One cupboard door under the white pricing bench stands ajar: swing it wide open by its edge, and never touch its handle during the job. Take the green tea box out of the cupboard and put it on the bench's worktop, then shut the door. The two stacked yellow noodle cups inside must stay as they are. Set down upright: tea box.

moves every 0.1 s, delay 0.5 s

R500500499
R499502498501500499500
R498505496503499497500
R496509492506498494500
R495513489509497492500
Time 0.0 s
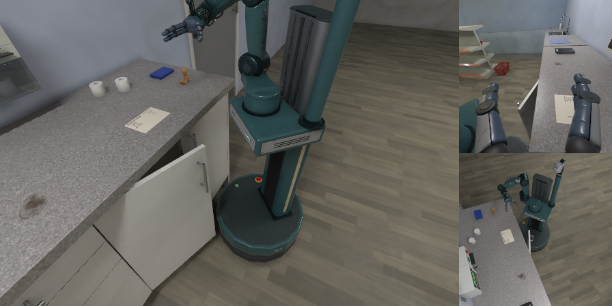C544 R461556447468516407406501533106t500437622i510562623m490562623e522527467

R494518486511496490500
R493521484513496488500
R494522483514496487500
R495522482514497487500
R496523479514497487500
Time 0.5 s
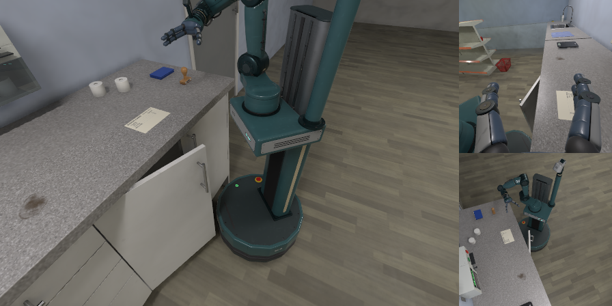C544 R460560444472526408405507531106t500437622i510562623m490562623e521527466

R497524477513497487500
R499525474513497487500
R502526471513498486500
R505527467512499485500
R509529464511500485500
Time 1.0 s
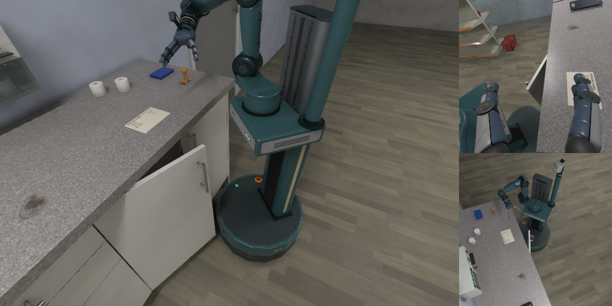C544 R457573435488553416407523527106t500437622i510562623m490562623e515527463

R513531462509501484500
R517532461508501484500
R518532465507502485500
R516531473506502487500
R512525481504502491500
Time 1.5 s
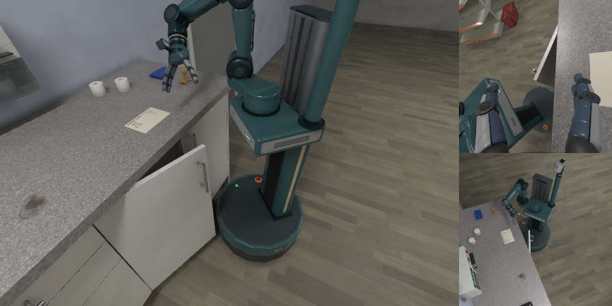C544 R459588418509571430415541531106t500437622i510562623m490562623e507527459

R508518488503501494500
R505510494502501497500
hold
R501500500500500500500
hold
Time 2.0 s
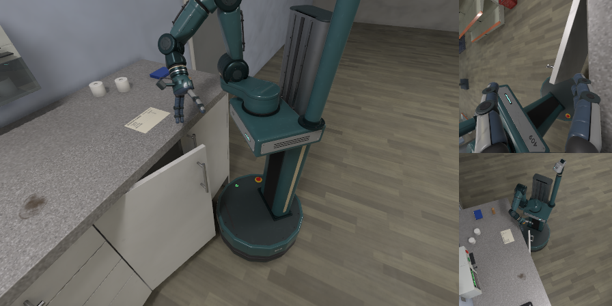C544 R467605401526574438429558540106t500437622i510562623m490562623e495527451

hold
R501504499501500499500
R503512497502500498500e490504498
R503520495503501497500e484507496
R504527494504501497500e480509489
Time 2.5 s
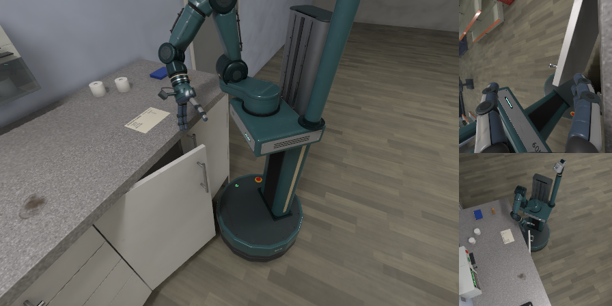C544 R468608400528575440431559541106t500437622i510562623m490562623e493527449

R504531492504501497500e477510483
R503532490505501497500e476512480
R502529488505501498500
R502526486505500499500
R503519483504499499500
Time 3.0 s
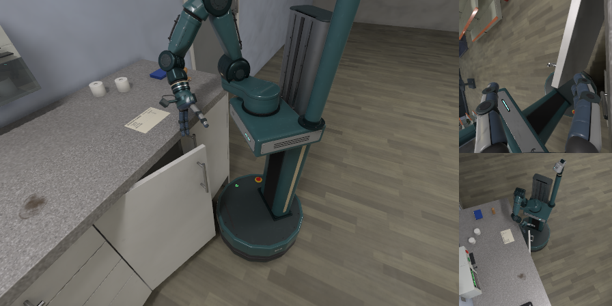C544 R470618397531576443434560545106t500437622i510562623m490562623e486530446

R507511481502499498500
R509505480500499498500
R510503480499498498500
R512502476499497498500
R514502472500497498500
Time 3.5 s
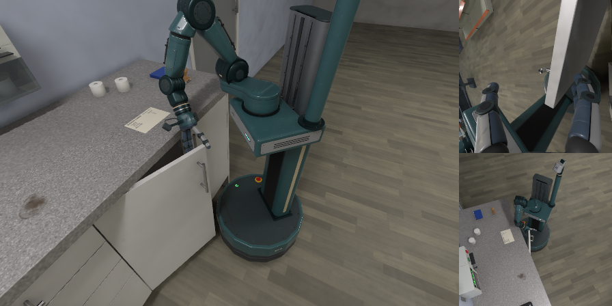C544 R471632390535579450437559549106t500437622i510562623m490562623e474536434

R516502465500497499500
R518502459499497499500i500498501
R518501455498497500500
R517500454498497501500i500497501
R516499455497497502500
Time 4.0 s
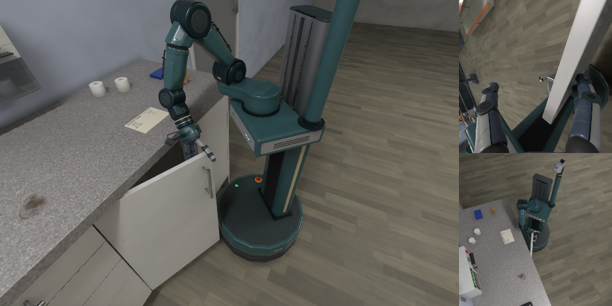C544 R477634377540578451437562547106t500437622i510564622m490563623e473539424

R515499457497497502500
R513499460497497503500
R511499462497498504500i500501500
R509498465496499504500
R508499468496499504500
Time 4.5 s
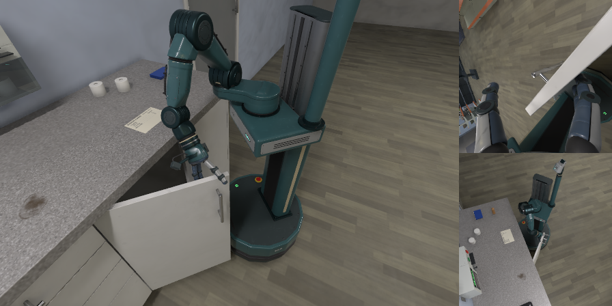C544 R486635353543577452434563542106t500436622i510562623m490563623e476542406

R506499471496499504500
R504499472496499504500
R502498474496499504500
R502498477496499504500
R501498479496500504500
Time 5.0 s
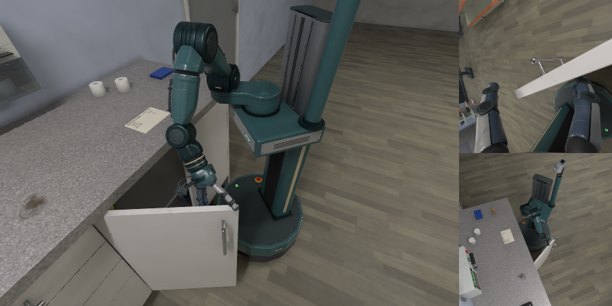C544 R491635332540577450428560535106t500436622i510563623m490563623e480545393

R500498481497500504500
R499498483497500503500
R500499484497500503500
R500499485497500503500
R499498486497500503500
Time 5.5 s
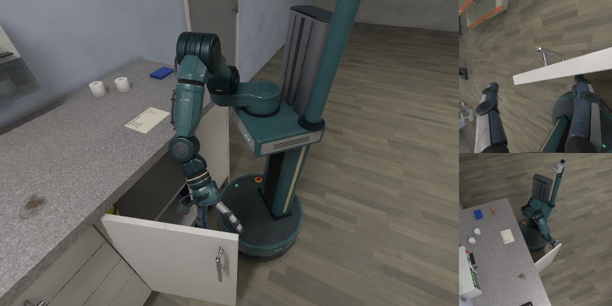C544 R492635317535576446423557530106t500436622i510563623m490563623e482548386

R499498488497500503500
R499499489497500503500
R499498490497500502500
R499498490498500502500
R499498490498499502500
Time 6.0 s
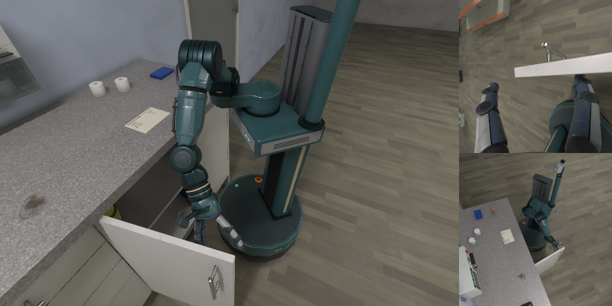C544 R491634308531575442420554527106t500436622i510563623m490563623e483551381

R499499491498499502500
R499496496498499503500
R499490502499498504500
R497483508500495506500
R495477512501493509500
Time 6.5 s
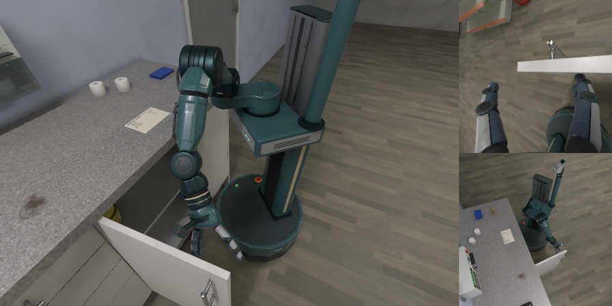C544 R490634301529574440418551524106t500436622i510563623m490563623e484553378

R493473515501492512500
R493470518502491514500
R494470519502491515500
R495473519502491516500
R495477520503492517500
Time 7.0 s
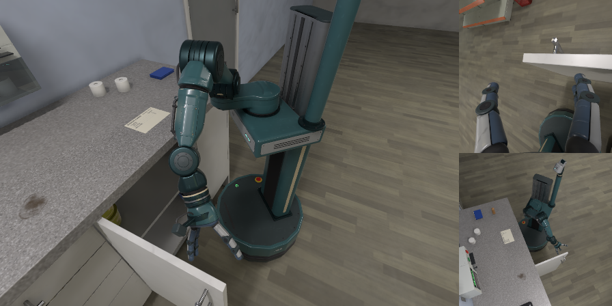C544 R488627303525577441411543518106t500436622i510563623m490563623e485547380

R496480521504492517500
R496483521505493516500
R496487522506494516500
R498491523507494517500e510493514
R499493523508494516500e509494513
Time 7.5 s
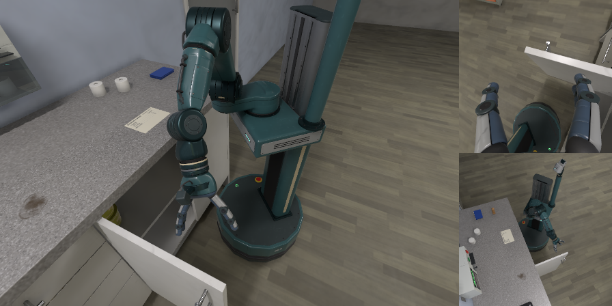C544 R485612312511584447401515503106t500436622i510563623m490563623e490534390

R498494523508495516500
R499497523509496516500
R500499521509496514500
R500499518508497512500
R500499514506498510500
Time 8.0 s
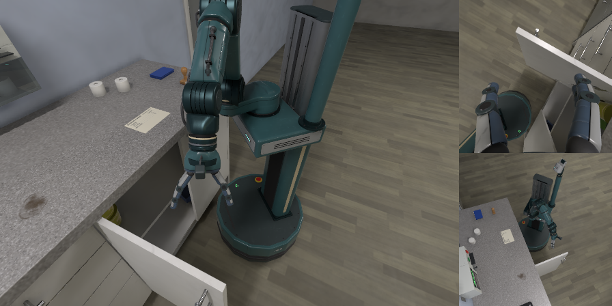C544 R482606325488590458402482490106t500436622i510563623m490563623e496528399

R500499510504499507500
R501499506503500504500
R501499503
hold
hold
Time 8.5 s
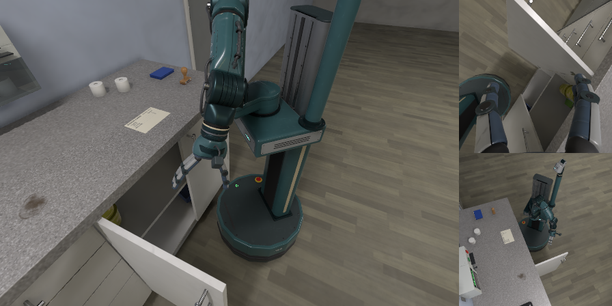C544 R481605334471590468409464481106t500436622i510563623m490563623e501527403

hold
hold
R501499502
R501499503
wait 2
R501500501
hold
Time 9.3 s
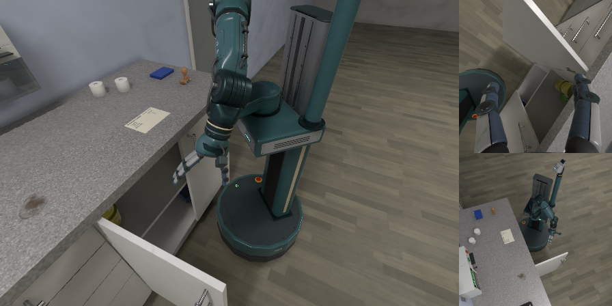C544 R481605336467590471410461480106t500436622i510563623m490563623e501527403

R499499499501499501500
R496497496501498502500
R494495492502498503500
R491494489504497504500e504501485
R489493486505496504500e506502481
R487492484505495505500e505502479
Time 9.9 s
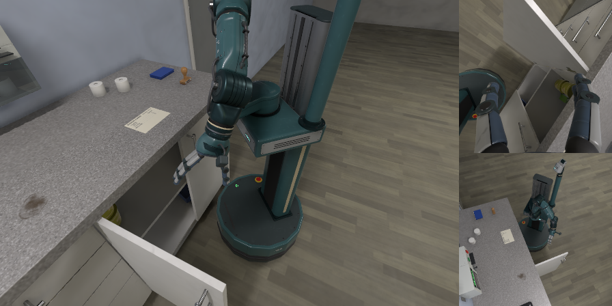C544 R481605336467590471410461479106t500436622i510563623m490563623e501527403

R483491483506494507500e504503476
R481490483508494507500e504504473
R479490483510493507500e504506471
R477490484511492507500e503507471
R475490487511492506500e502508471
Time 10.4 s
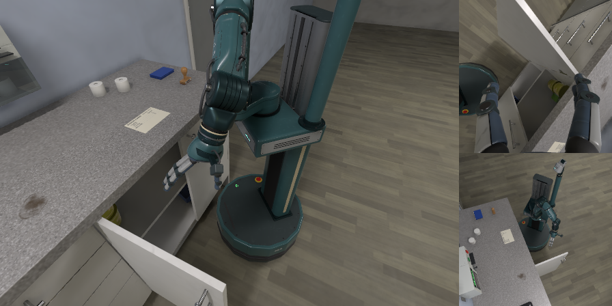C544 R476602329463590476415457470106t500436622i510563623m490563623e503528395

R474490490512492505500e502509471
R474491493513492505500e501511471
R474492497514492504500e499512473
R474493502515492503500e498514476
R475495507515491501500e498515479
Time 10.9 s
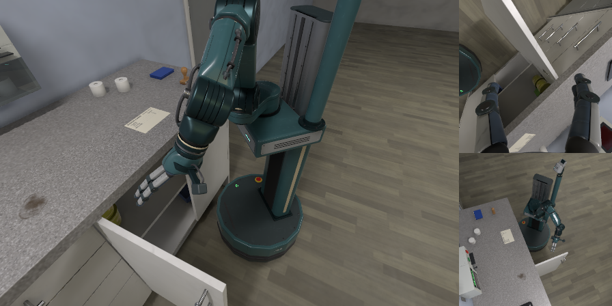C544 R463597320455589488426456450106t500436622i510563623m490563623e504531380

R476496511514491500500e497516482
R478496516514492499500e496516485
R480497520514493498500e496517488
R482498522513493497500e495518491
R485499524512493496500e495518494
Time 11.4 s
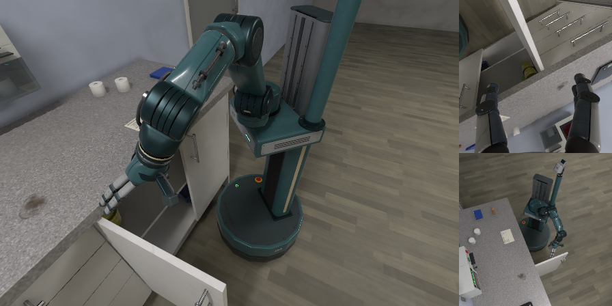C544 R448593319452588505437470429106t500436622i510563623m490563623e503537367

R488500525511493496500e496517497
R491501526510494496500e496517498
R493501525509495495500e495515500
R494501523507495495500e496513502
R496502521506496496500e498513502
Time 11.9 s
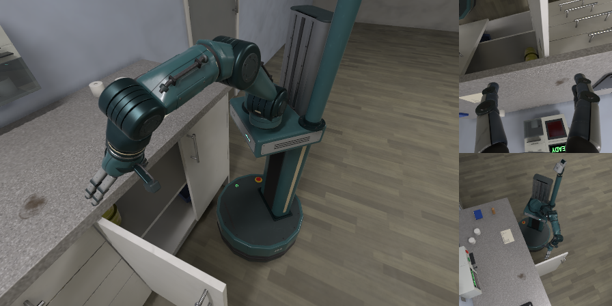C544 R438593329456588520447493415106t500436622i510563623m490563623e500546362

R498501518505497497500e499511502
R499500514504498498500e499508501
R499500510503498498500e499505501
R499500507e500503501
hold
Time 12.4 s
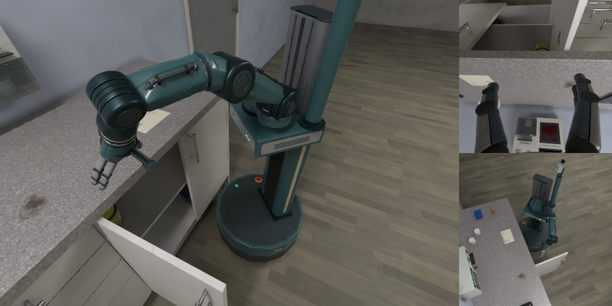C544 R434594342461588529457510410106t500436622i510563623m490563623e498554364

R501500501
hold
hold
hold
R501501502e500502499
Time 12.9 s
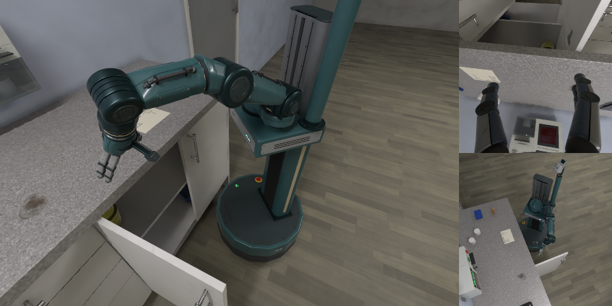C544 R433594346463587531460515410106t500436622i510563623m490563623e498556365

R501505502e500506499
R500508501e500510499
R500511501e499513498
R501515501e500517499
R501519501e500520499
R501522501e500523499
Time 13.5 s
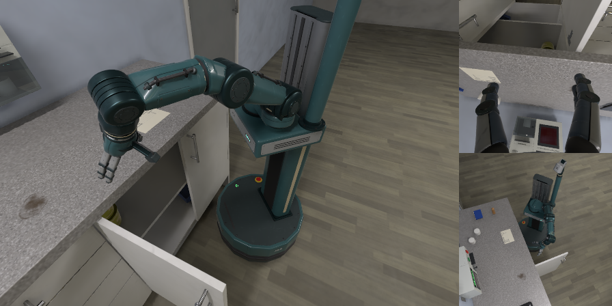C544 R433595346463587531460515410106t500436622i510563623m490563623e498557365

R500524502e500525499
R500527502e501525499
R501524501e501521499
R501521501e500520499
R501520501e500522499
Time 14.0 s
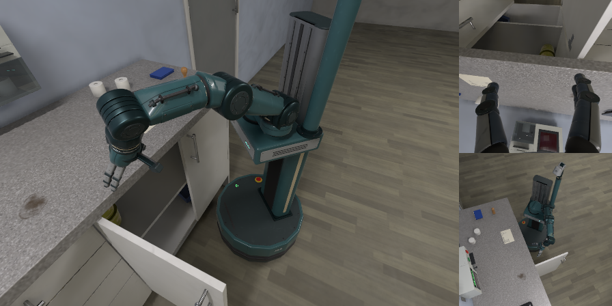C544 R433605346463587531460515410106t500436622i510563623m490563623e498567365

R500522502e500523499
R500520502e500521499
R501518501e500519499
R501519501e500521499
R500521501e500523499
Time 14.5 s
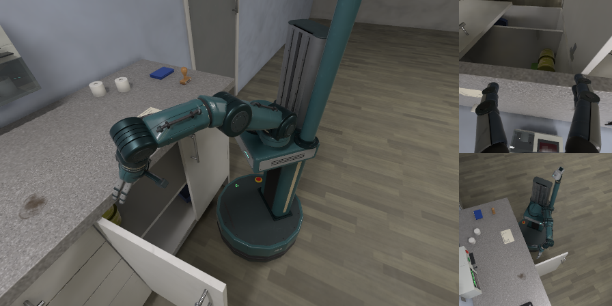C544 R433618346463587531460515410106t500436622i510563623m490563623e498579365

R500520501e499522499
R501520501e500522499
R501522502e500523499
R500523502e500523499
R500519501e499521499
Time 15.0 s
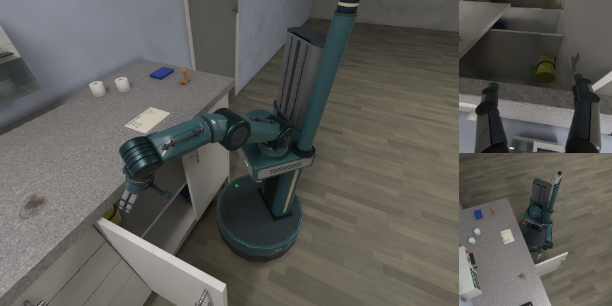C544 R433630346463587531460515410106t500436622i510563623m490563623e498590365

R501519501e500521499
R501521501e500522499
R500522501e500523499
R500521501e500522499
R500519501e500521499
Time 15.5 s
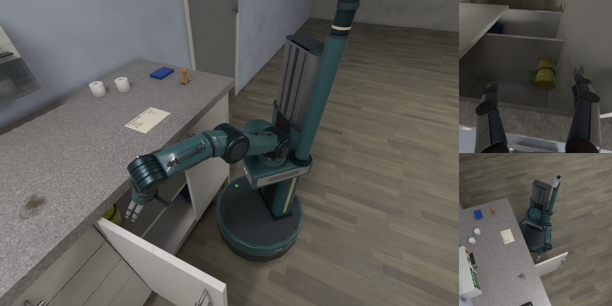C544 R433642346463587531460515410106t500436622i510563623m490563623e498602365

R501518501e500520499
R501520501e500521499
R500522501e500523499
R500521501e500522499
R500520501e500521499
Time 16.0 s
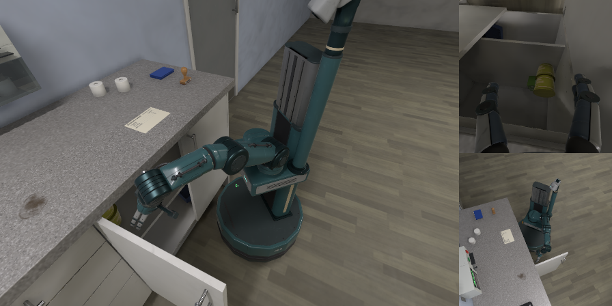C544 R433653346463587531460515410106t500436622i510563623m490563623e498614365

R501518501e500520499
R501519502e500521499
R500520501e500521499
R500519501e500519499
R501517501e500518499
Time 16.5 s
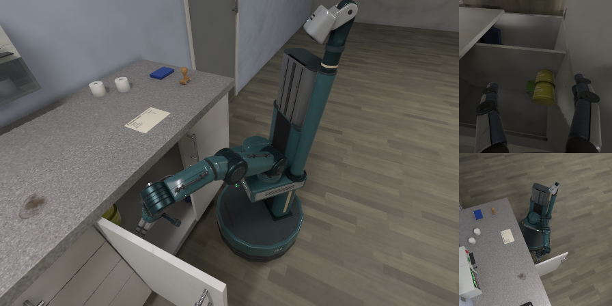C544 R433665346463587531460515410106t500436622i510563623m490563623e498626365

R501516501e499520499
R500514501e498520499
R500511501e499516499
R501508501e501511499
R501505501
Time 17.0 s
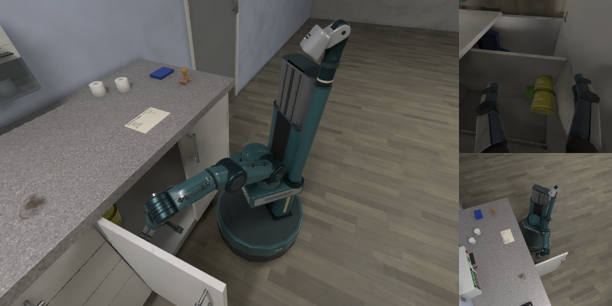C544 R433676346463587531460515410106t500436622i510563623m490563623e498636365

hold
hold
hold
R493501504500499501500t500507500i500493500m500493500
R485504509501498503500t500511501i500491501m500491501
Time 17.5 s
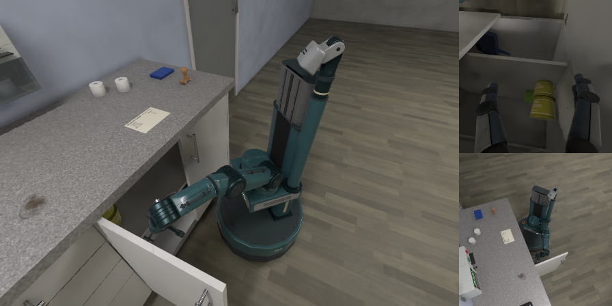C544 R434681346463587531460515410106t500436622i510563623m490563623e498643364

R476507514503497505500t500508503i500494502m500494502
R469510518504496506500t500500499i500499499m500499499
R464514525504496506500t500500499i500498499m500497499
R463517530504496506500t500500498i500499499m500498499
R465520535504497505500t500502499i500497499m500497499
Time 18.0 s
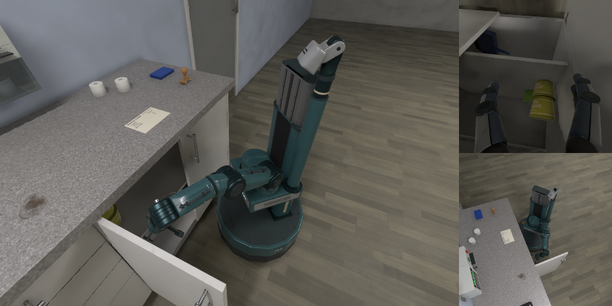C544 R430682348461586532461515409100t500442623i510557624m490557624e497644365

R468521539504499504500t500503500i500497500m500497500e485514514
R471518542503501504500t500511502i500492501m500491501e487513516
R474513545502502505500t500502500i500499500m500499500e490511518
R475505547502503506500t500506501i500495501m500494501e491506519
R475499546501503508500t500513501i500489501m500489501e489506518
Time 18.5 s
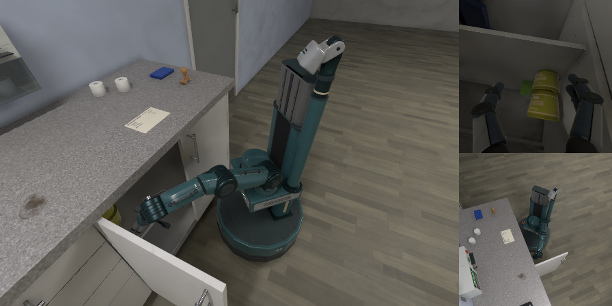C544 R411691362451579535465519408094t500445622i510554624m490553623e490648370

R473496543501503510500t500497499i500502499m500503499
R471494539501503512500m500506499
R469494534501502512500
R468496529500500512500t500496499
R467498523499498512500
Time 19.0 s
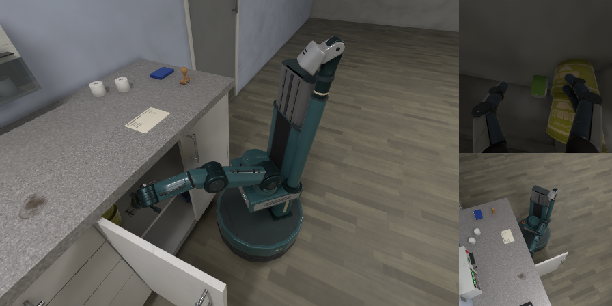C544 R396696387445572541459519411077t500454624i510546624m490545624e483654380

R468500518499497511500
R474500513499497508500
R483499508499497506500
R492499503
R498499501
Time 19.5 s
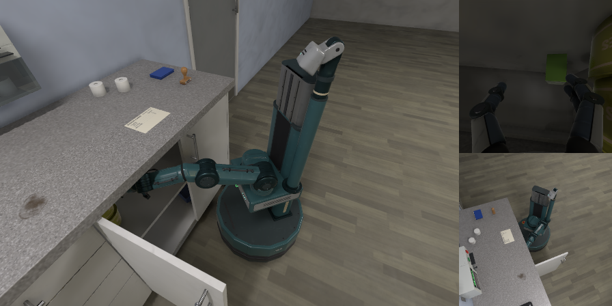C544 R379694405431559543454511412088t500449622i510551623m490550623e475659388

hold
hold
R494500501499498502500i500499500
R486500502499496503500
R479500503499495504500
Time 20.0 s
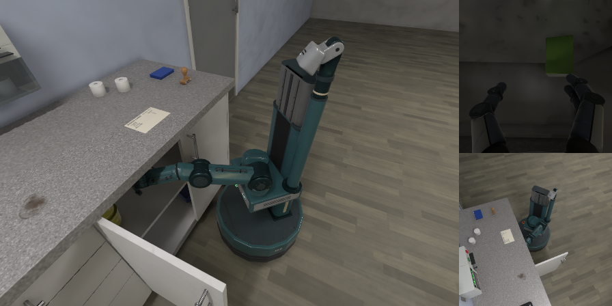C544 R370694408425553540457506410088t500449622i510551623m490551623e470662391

R474500502499493506500
R471500500499491506500
R471501498499491505500
R471503495499490504500
R472507493499490503500
R476512494499492499500
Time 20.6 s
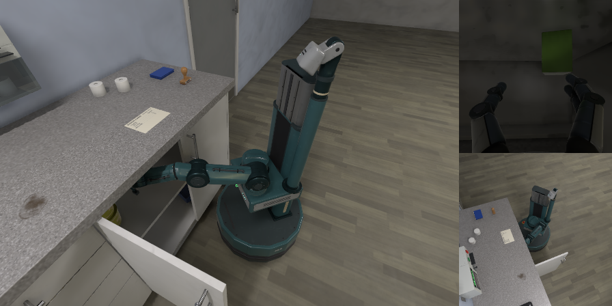C544 R363694409420549535462503408088t500449622i510550623m490551623e465664393

R481516497499494495500
R489518499498496494500
R497518500498499493500
R501515500498500493500
R502511500498501495500
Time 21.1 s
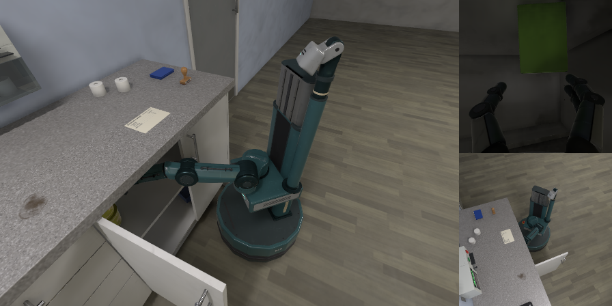C544 R347697406412544520478500403088t500449622i510550623m490551623e453667398

R502505500
hold
hold
hold
Rt500505500i500494500m500495500
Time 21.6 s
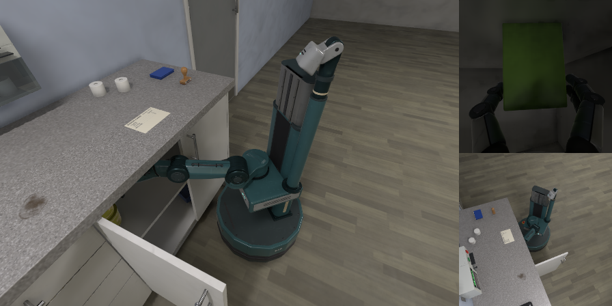C544 R343706405418555516481499402088t500449622i510550623m490551623e446666401

hold
Rm500495500
Rt500502500i500494500m500495500
Rt500502500i500494500m500495500
Rt500502500i500494500m500495500
Rt500503500i500494500m500495500
Rt500504500i500494500m500495500
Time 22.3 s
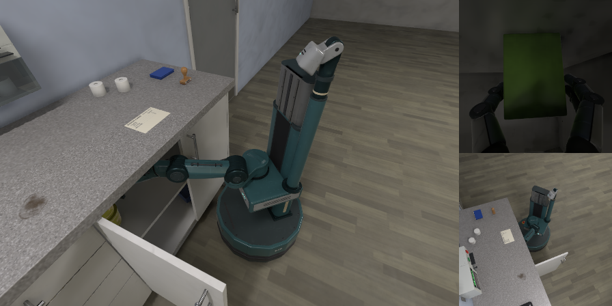C544 R343707405418556516480499402078t500453622i510545623m490546623e446666401

Rt500504500i500495500m500495500
Rt500504500i500495500m500495500
Rt500504500i500495500m500495500
Rt500504500i500495500m500495500
Rt500504500i500499500m500495500
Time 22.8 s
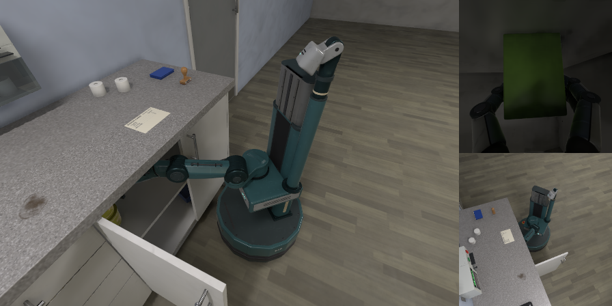C544 R343707405418556516480499402068t500456622i510537623m490539623e446666401

Rt500499500m500495500
Rm500495500
Rt500506500i500495500
Rt500515499i500490499m500492499
Rt500521497i500486498m500488498
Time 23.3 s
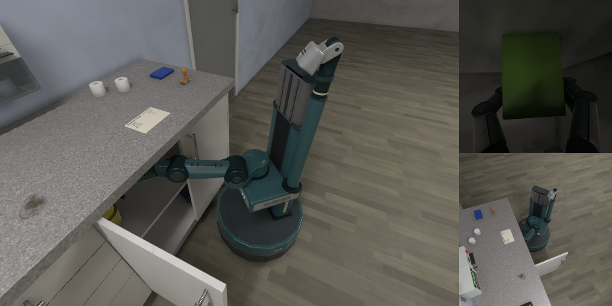C544 R343707405418556516480499402058t500460622i510533623m490532623e446666401

R502498502
R504495503500501500500t500520497i500485497m500485497
R507492505500503500500t500519497
R510491506500504500500i500484497e509498496
R511492505500504499500e509498496
R509494504500504499500
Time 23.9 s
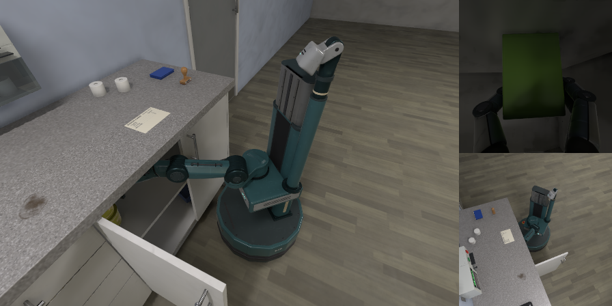C544 R343707405418556516480499402054t500463622i510531623m490531623e446665401

R506496504
hold
R501499501500501500500
hold
hold
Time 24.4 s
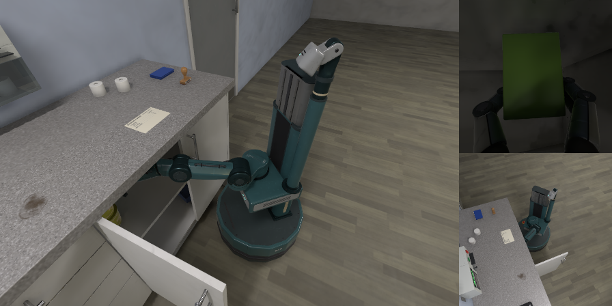C544 R348704408420556521474499403054t500463622i510531623m490531623e450664399

R507497501499502499500
R516495501499506498500
R525492501500509497500
R532490501500512497500
R539488498499514497500
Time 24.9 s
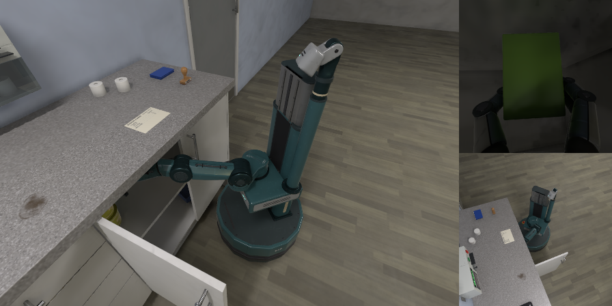C544 R349703408421557522472499404054t500463622i510531623m490531623e451663399

R543487494499514497500
R546487487500513497500
R547486480501513498500
R546485473501511499500
R543485468501509500500e530495478
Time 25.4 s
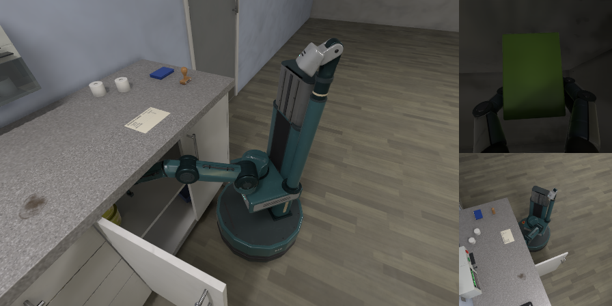C544 R365698407429561536454499411054t500463622i510531623m490531623e461659393

R541485466501507500500
R539484465500505500500
R538481464500504501500
R538479465
R538477466
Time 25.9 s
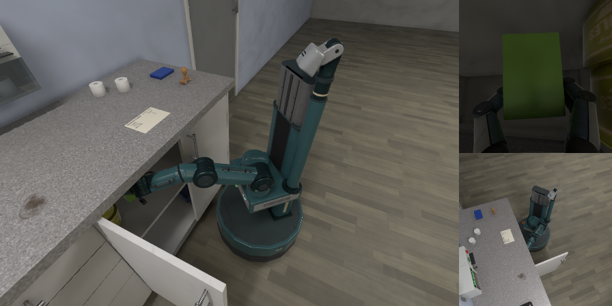C544 R388692395438562549439501421054t500463622i510531623m490531623e478653382

R538475467500501500500
R538473468500500500500e525489487
R538471471500499500500e525490489
R538469473499498499500e524489491
R537467475499497499500
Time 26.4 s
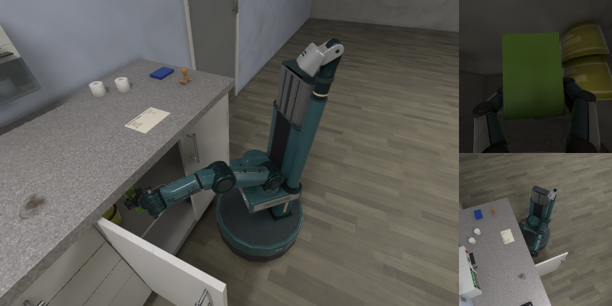C544 R408682376440561552435500424054t500463622i510531623m490531623e493647373

R537466477500496499500
R538465480500495499500
R537462484500494499500
R535459488500494499500
R532457494499493500500
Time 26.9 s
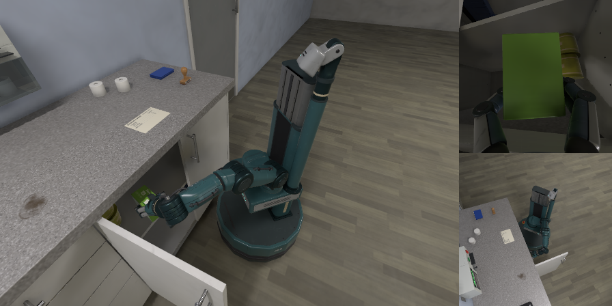C544 R429666359439561550437500422054t500463622i510531623m490531623e507640368

R528454499499492500500
R524451506500491501500
R518450512500491502500e509488508
R513450518500491502500
R508451523500491503500
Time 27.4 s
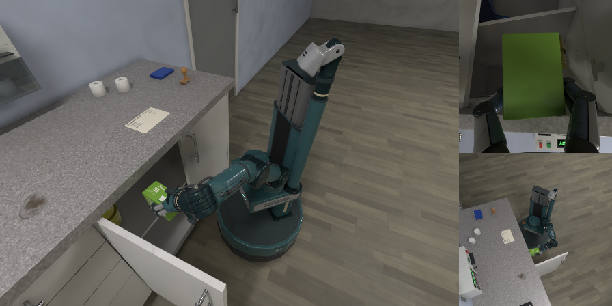C544 R448644351434562542447500415054t500463622i510531623m490531623e519631369

R501453529500491504500
R494457533500491505500
R483465536500493505500
R473473537501496504500
R463484535
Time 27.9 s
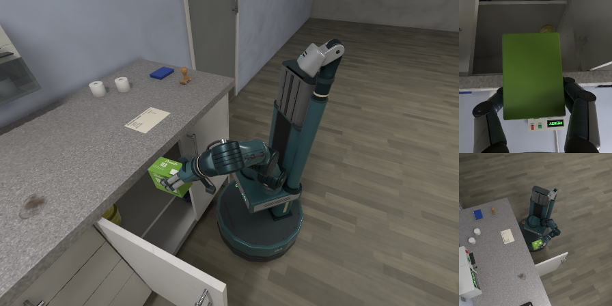C544 R458614359425560527464498407054t500463622i510531623m490531623e524623375

R457494533501501501500
R455501531501502501500
R456505528501503501500
R459507525e471505506
R463508522500502500500e474506505
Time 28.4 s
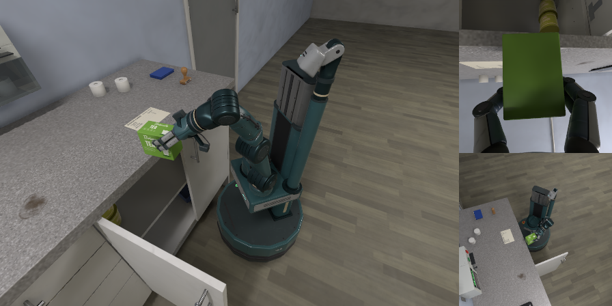C544 R447600376419555521473497404054t500463622i510531623m490531623e513619383

R471510518e485503506
R479512514500501500500e496503505
R489512508e505503502
R497510503e511502500
R501508501
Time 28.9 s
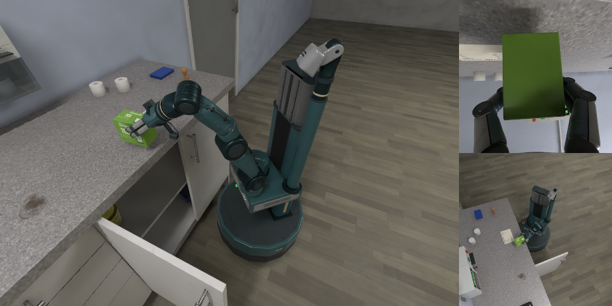C544 R423603391420555525469498405054t500463622i510531623m490531623e497621388

R502507501
hold
R501502501
hold
hold
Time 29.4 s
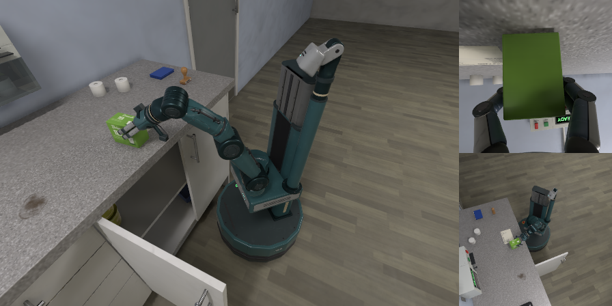C544 R417609394420555525469498405054t500463622i510531623m490531623e499622389

Rt500510499i500492499m500492499
Rt500499500i500499500m500499500
Rt500498500i500501500m500501500
R500501501t500498500i500503500m500503500
R500500501t500497500i500504500m500504500
Rt500493500i500510500m500511500
Rt500484500i500517500m500518500
Rt500482500i500520500m500520500
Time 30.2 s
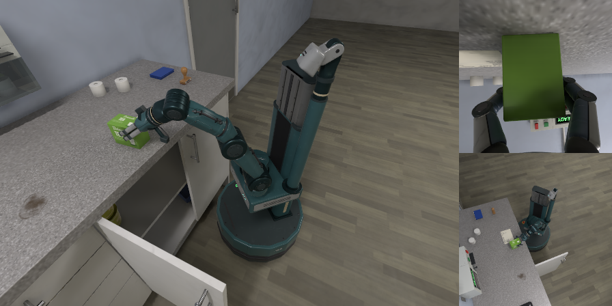C544 R418610394420554525469498405057t500461622i510532623m490532623e501622390

Rt500489500
Rt500495500
hold
Rt500501500
hold
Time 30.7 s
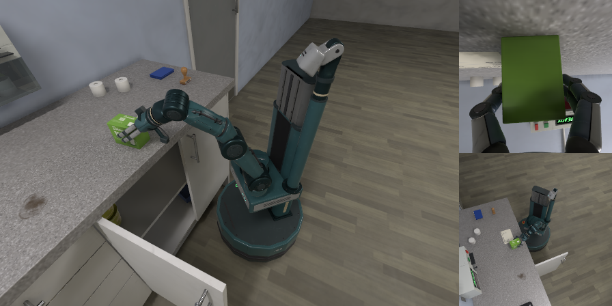C544 R418610394420555525469498405088t500446622i510548624m490549624e500622389

hold
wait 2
R507498499500500499500
R515497496499500497500
R525496493498500495500
R531494490497500494500
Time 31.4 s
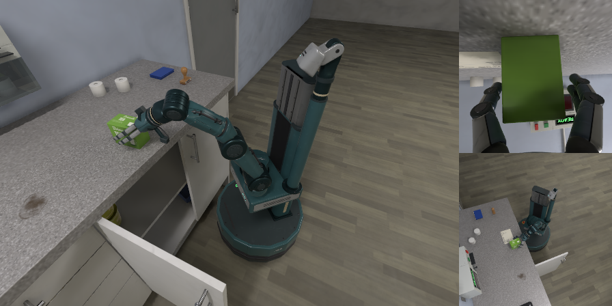C544 R418610394420555525469498405098t500443622i510556623m490556623e500622389

R534495482494498494500
R533498473490498494500
R526504463487498494500
R516511456486497494500
R509516453487497494500e496506483
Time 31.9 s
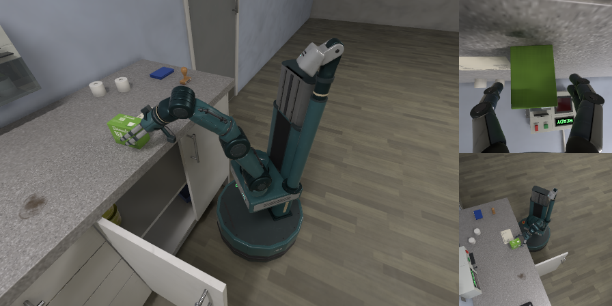C544 R429608389424561523469497405099t500443622i510556623m490556623e504620388

R505518453487498495500e494508482
R502518452487499495500e493508482
R501518453488499495500e492508482
R501519453489499495500e492509482
R501519453489499495500e492510482
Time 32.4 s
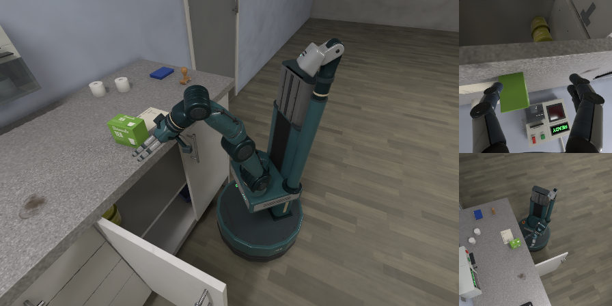C544 R439612369430571506472480406099t500443622i510556623m490556623e505621382

R501519454488500495500e492510482
R502520454488500495500e492511482
R503521454489500494500e491512482
R504522455490499493500e490512484
R506524456490499493500
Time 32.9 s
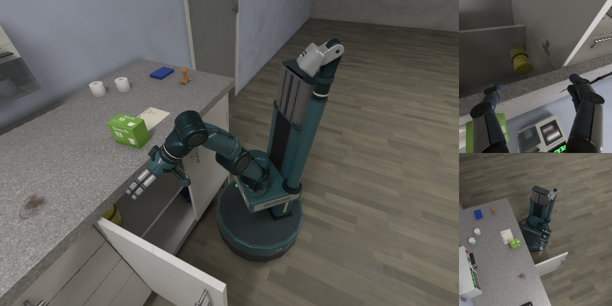C544 R440623342436576489470463412099t500443622i510556623m490556623e501626373

R508525460491499492500
R513523472495499490500
R515520486500498490500
R513513496502497492500
R510506502503498495500
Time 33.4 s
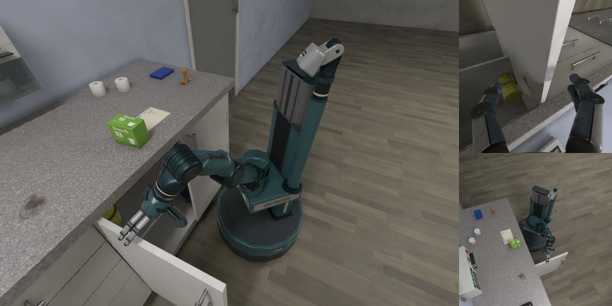C544 R442636316446580474465450421099t500443622i510556623m490556623e496632364

R505502504
hold
hold
hold
R503499507502499499500
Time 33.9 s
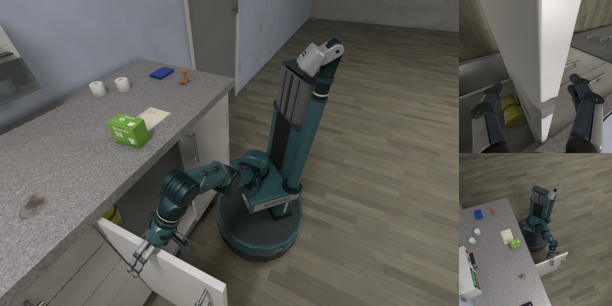C544 R448645307459587472460455421099t500443622i510556623m490556623e494634361

R505499514505499498500
R508499519508498498500
R510498524510498498500
R511497528513496499500
R511496532515494500500e512492506
R509495534516493501500e516489510
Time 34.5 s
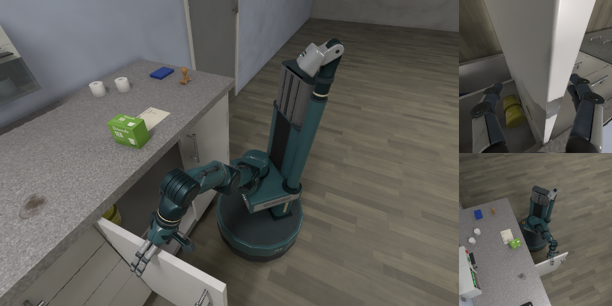C544 R449645309460588474460458419099t500443622i510556623m490556623e494633362

R507494535516492503500e517486514
R504493536516491504500e517486517
R502493537516491504500e516486518
R500492539516491504500e516487520
R498492540516492505500
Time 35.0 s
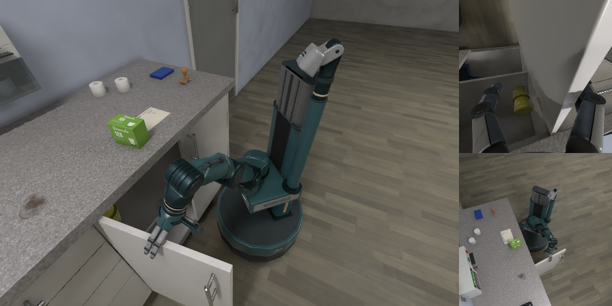C544 R454644323463593491466478409100t500443622i510557623m490557623e499628367

R496493542516495506500
R495494543516498506500
R495494543514501506500m500496501
R496495540512504505500m500495501
R496496536511507505500m500495501
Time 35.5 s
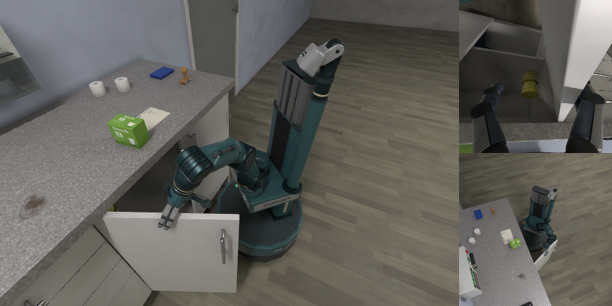C544 R455640344457589512483505402100t500443622i510557623m490558623e509620378

R496496533511510505500m500498500
R497497530511511504500m500501500
R496499528510511504500
R496500525510511504500
R496501523511511504500
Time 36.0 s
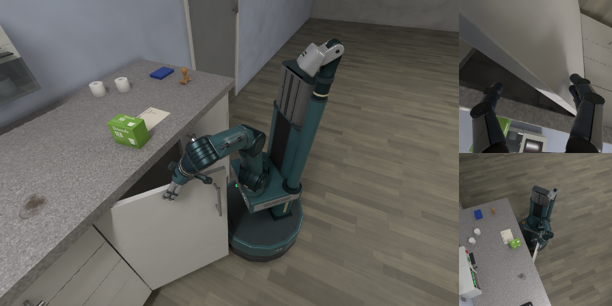C544 R452637368448577537479531407099t500443622i510557623m490556623e515616388

R495503520510511503500
R495504517509510503500
R495504515509509503500
R496504513509508503500
R496504512508508503500
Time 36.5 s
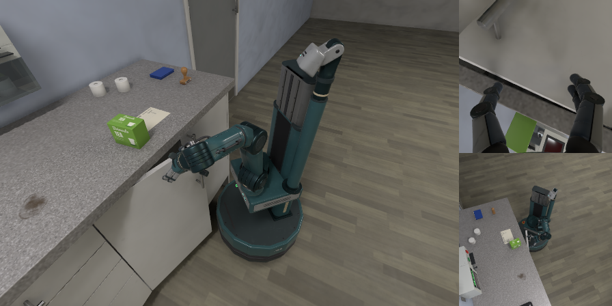C544 R451636382452565560460544420099t500443622i510557623m490557623e515616389

R497504512507508503500
R496504511507507502500
R496504510507506502500
R497504509506505502500
R498502507504504502500
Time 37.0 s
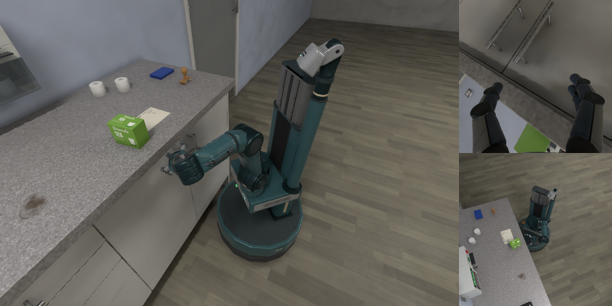C544 R448638391461550577445554437099t500443622i510557623m490557623e511617386

hold
hold
R501499501500500500500
hold
Rt500496500i500504500m500504500
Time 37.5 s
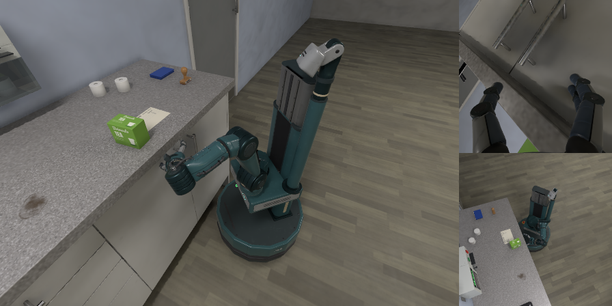C544 R447640396469538587435559452099t500443622i510557623m490557623e507618384

R502499500498499500500t500493500i500506500m500506500
R505498498495498500500t500494500
R508497496491496499500
R511496494488494499500
R513494492486493500500
R516491491484493500500
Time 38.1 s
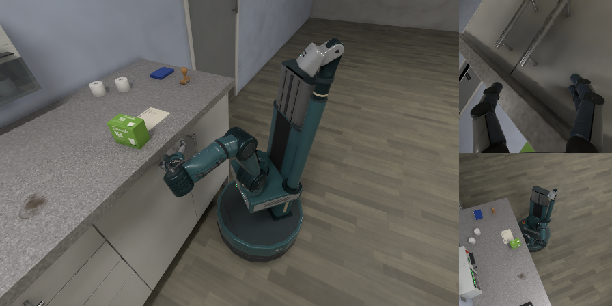C544 R447640396470538587435559452106t500439622i510560623m490560623e507618385

R519489490483492500500
R521487490484492500500
R523486490486493501500e521498510
R523486491488494501500e521499507
R518488494491495501500e517500505
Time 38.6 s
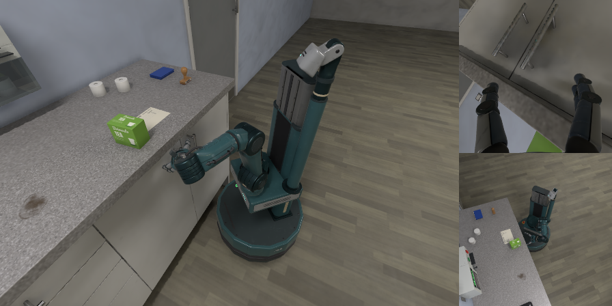C544 R453638392461557573441545433106t500436622i510563623m490563623e516616390

R512492497494497501500e511500503
R506496499
hold
R500500501
hold
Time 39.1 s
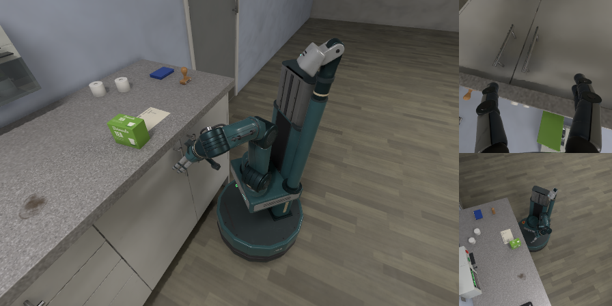C544 R464631386451571551451526417106t500436622i510563623m490563623e527615395

hold
hold
R499500500
R498500500
hold
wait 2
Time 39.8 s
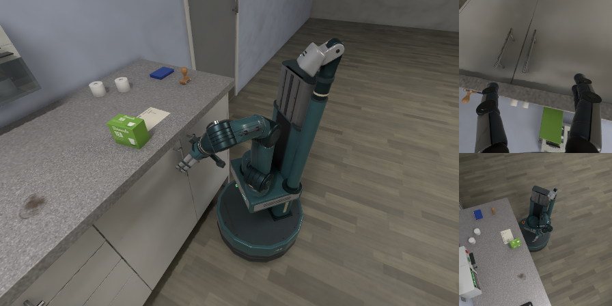C544 R466630385451572549451524416106t500436622i510563623m490563623e528615396

hold
hold
hold
hold
hold
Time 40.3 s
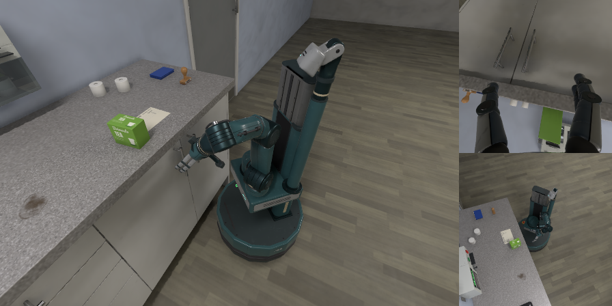C544 R465630385451572549451524416106t500436622i510563623m490563623e528615396

hold
hold
hold
hold
hold
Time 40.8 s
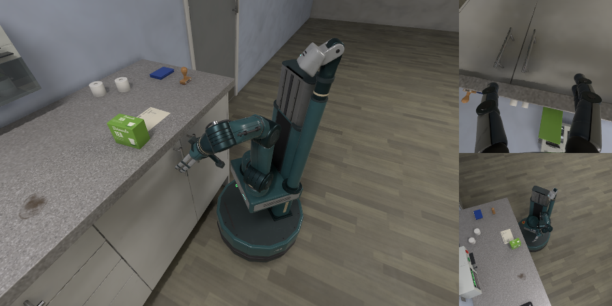C544 R465630385451572549451524416106t500436622i510563623m490563623e528615396

done
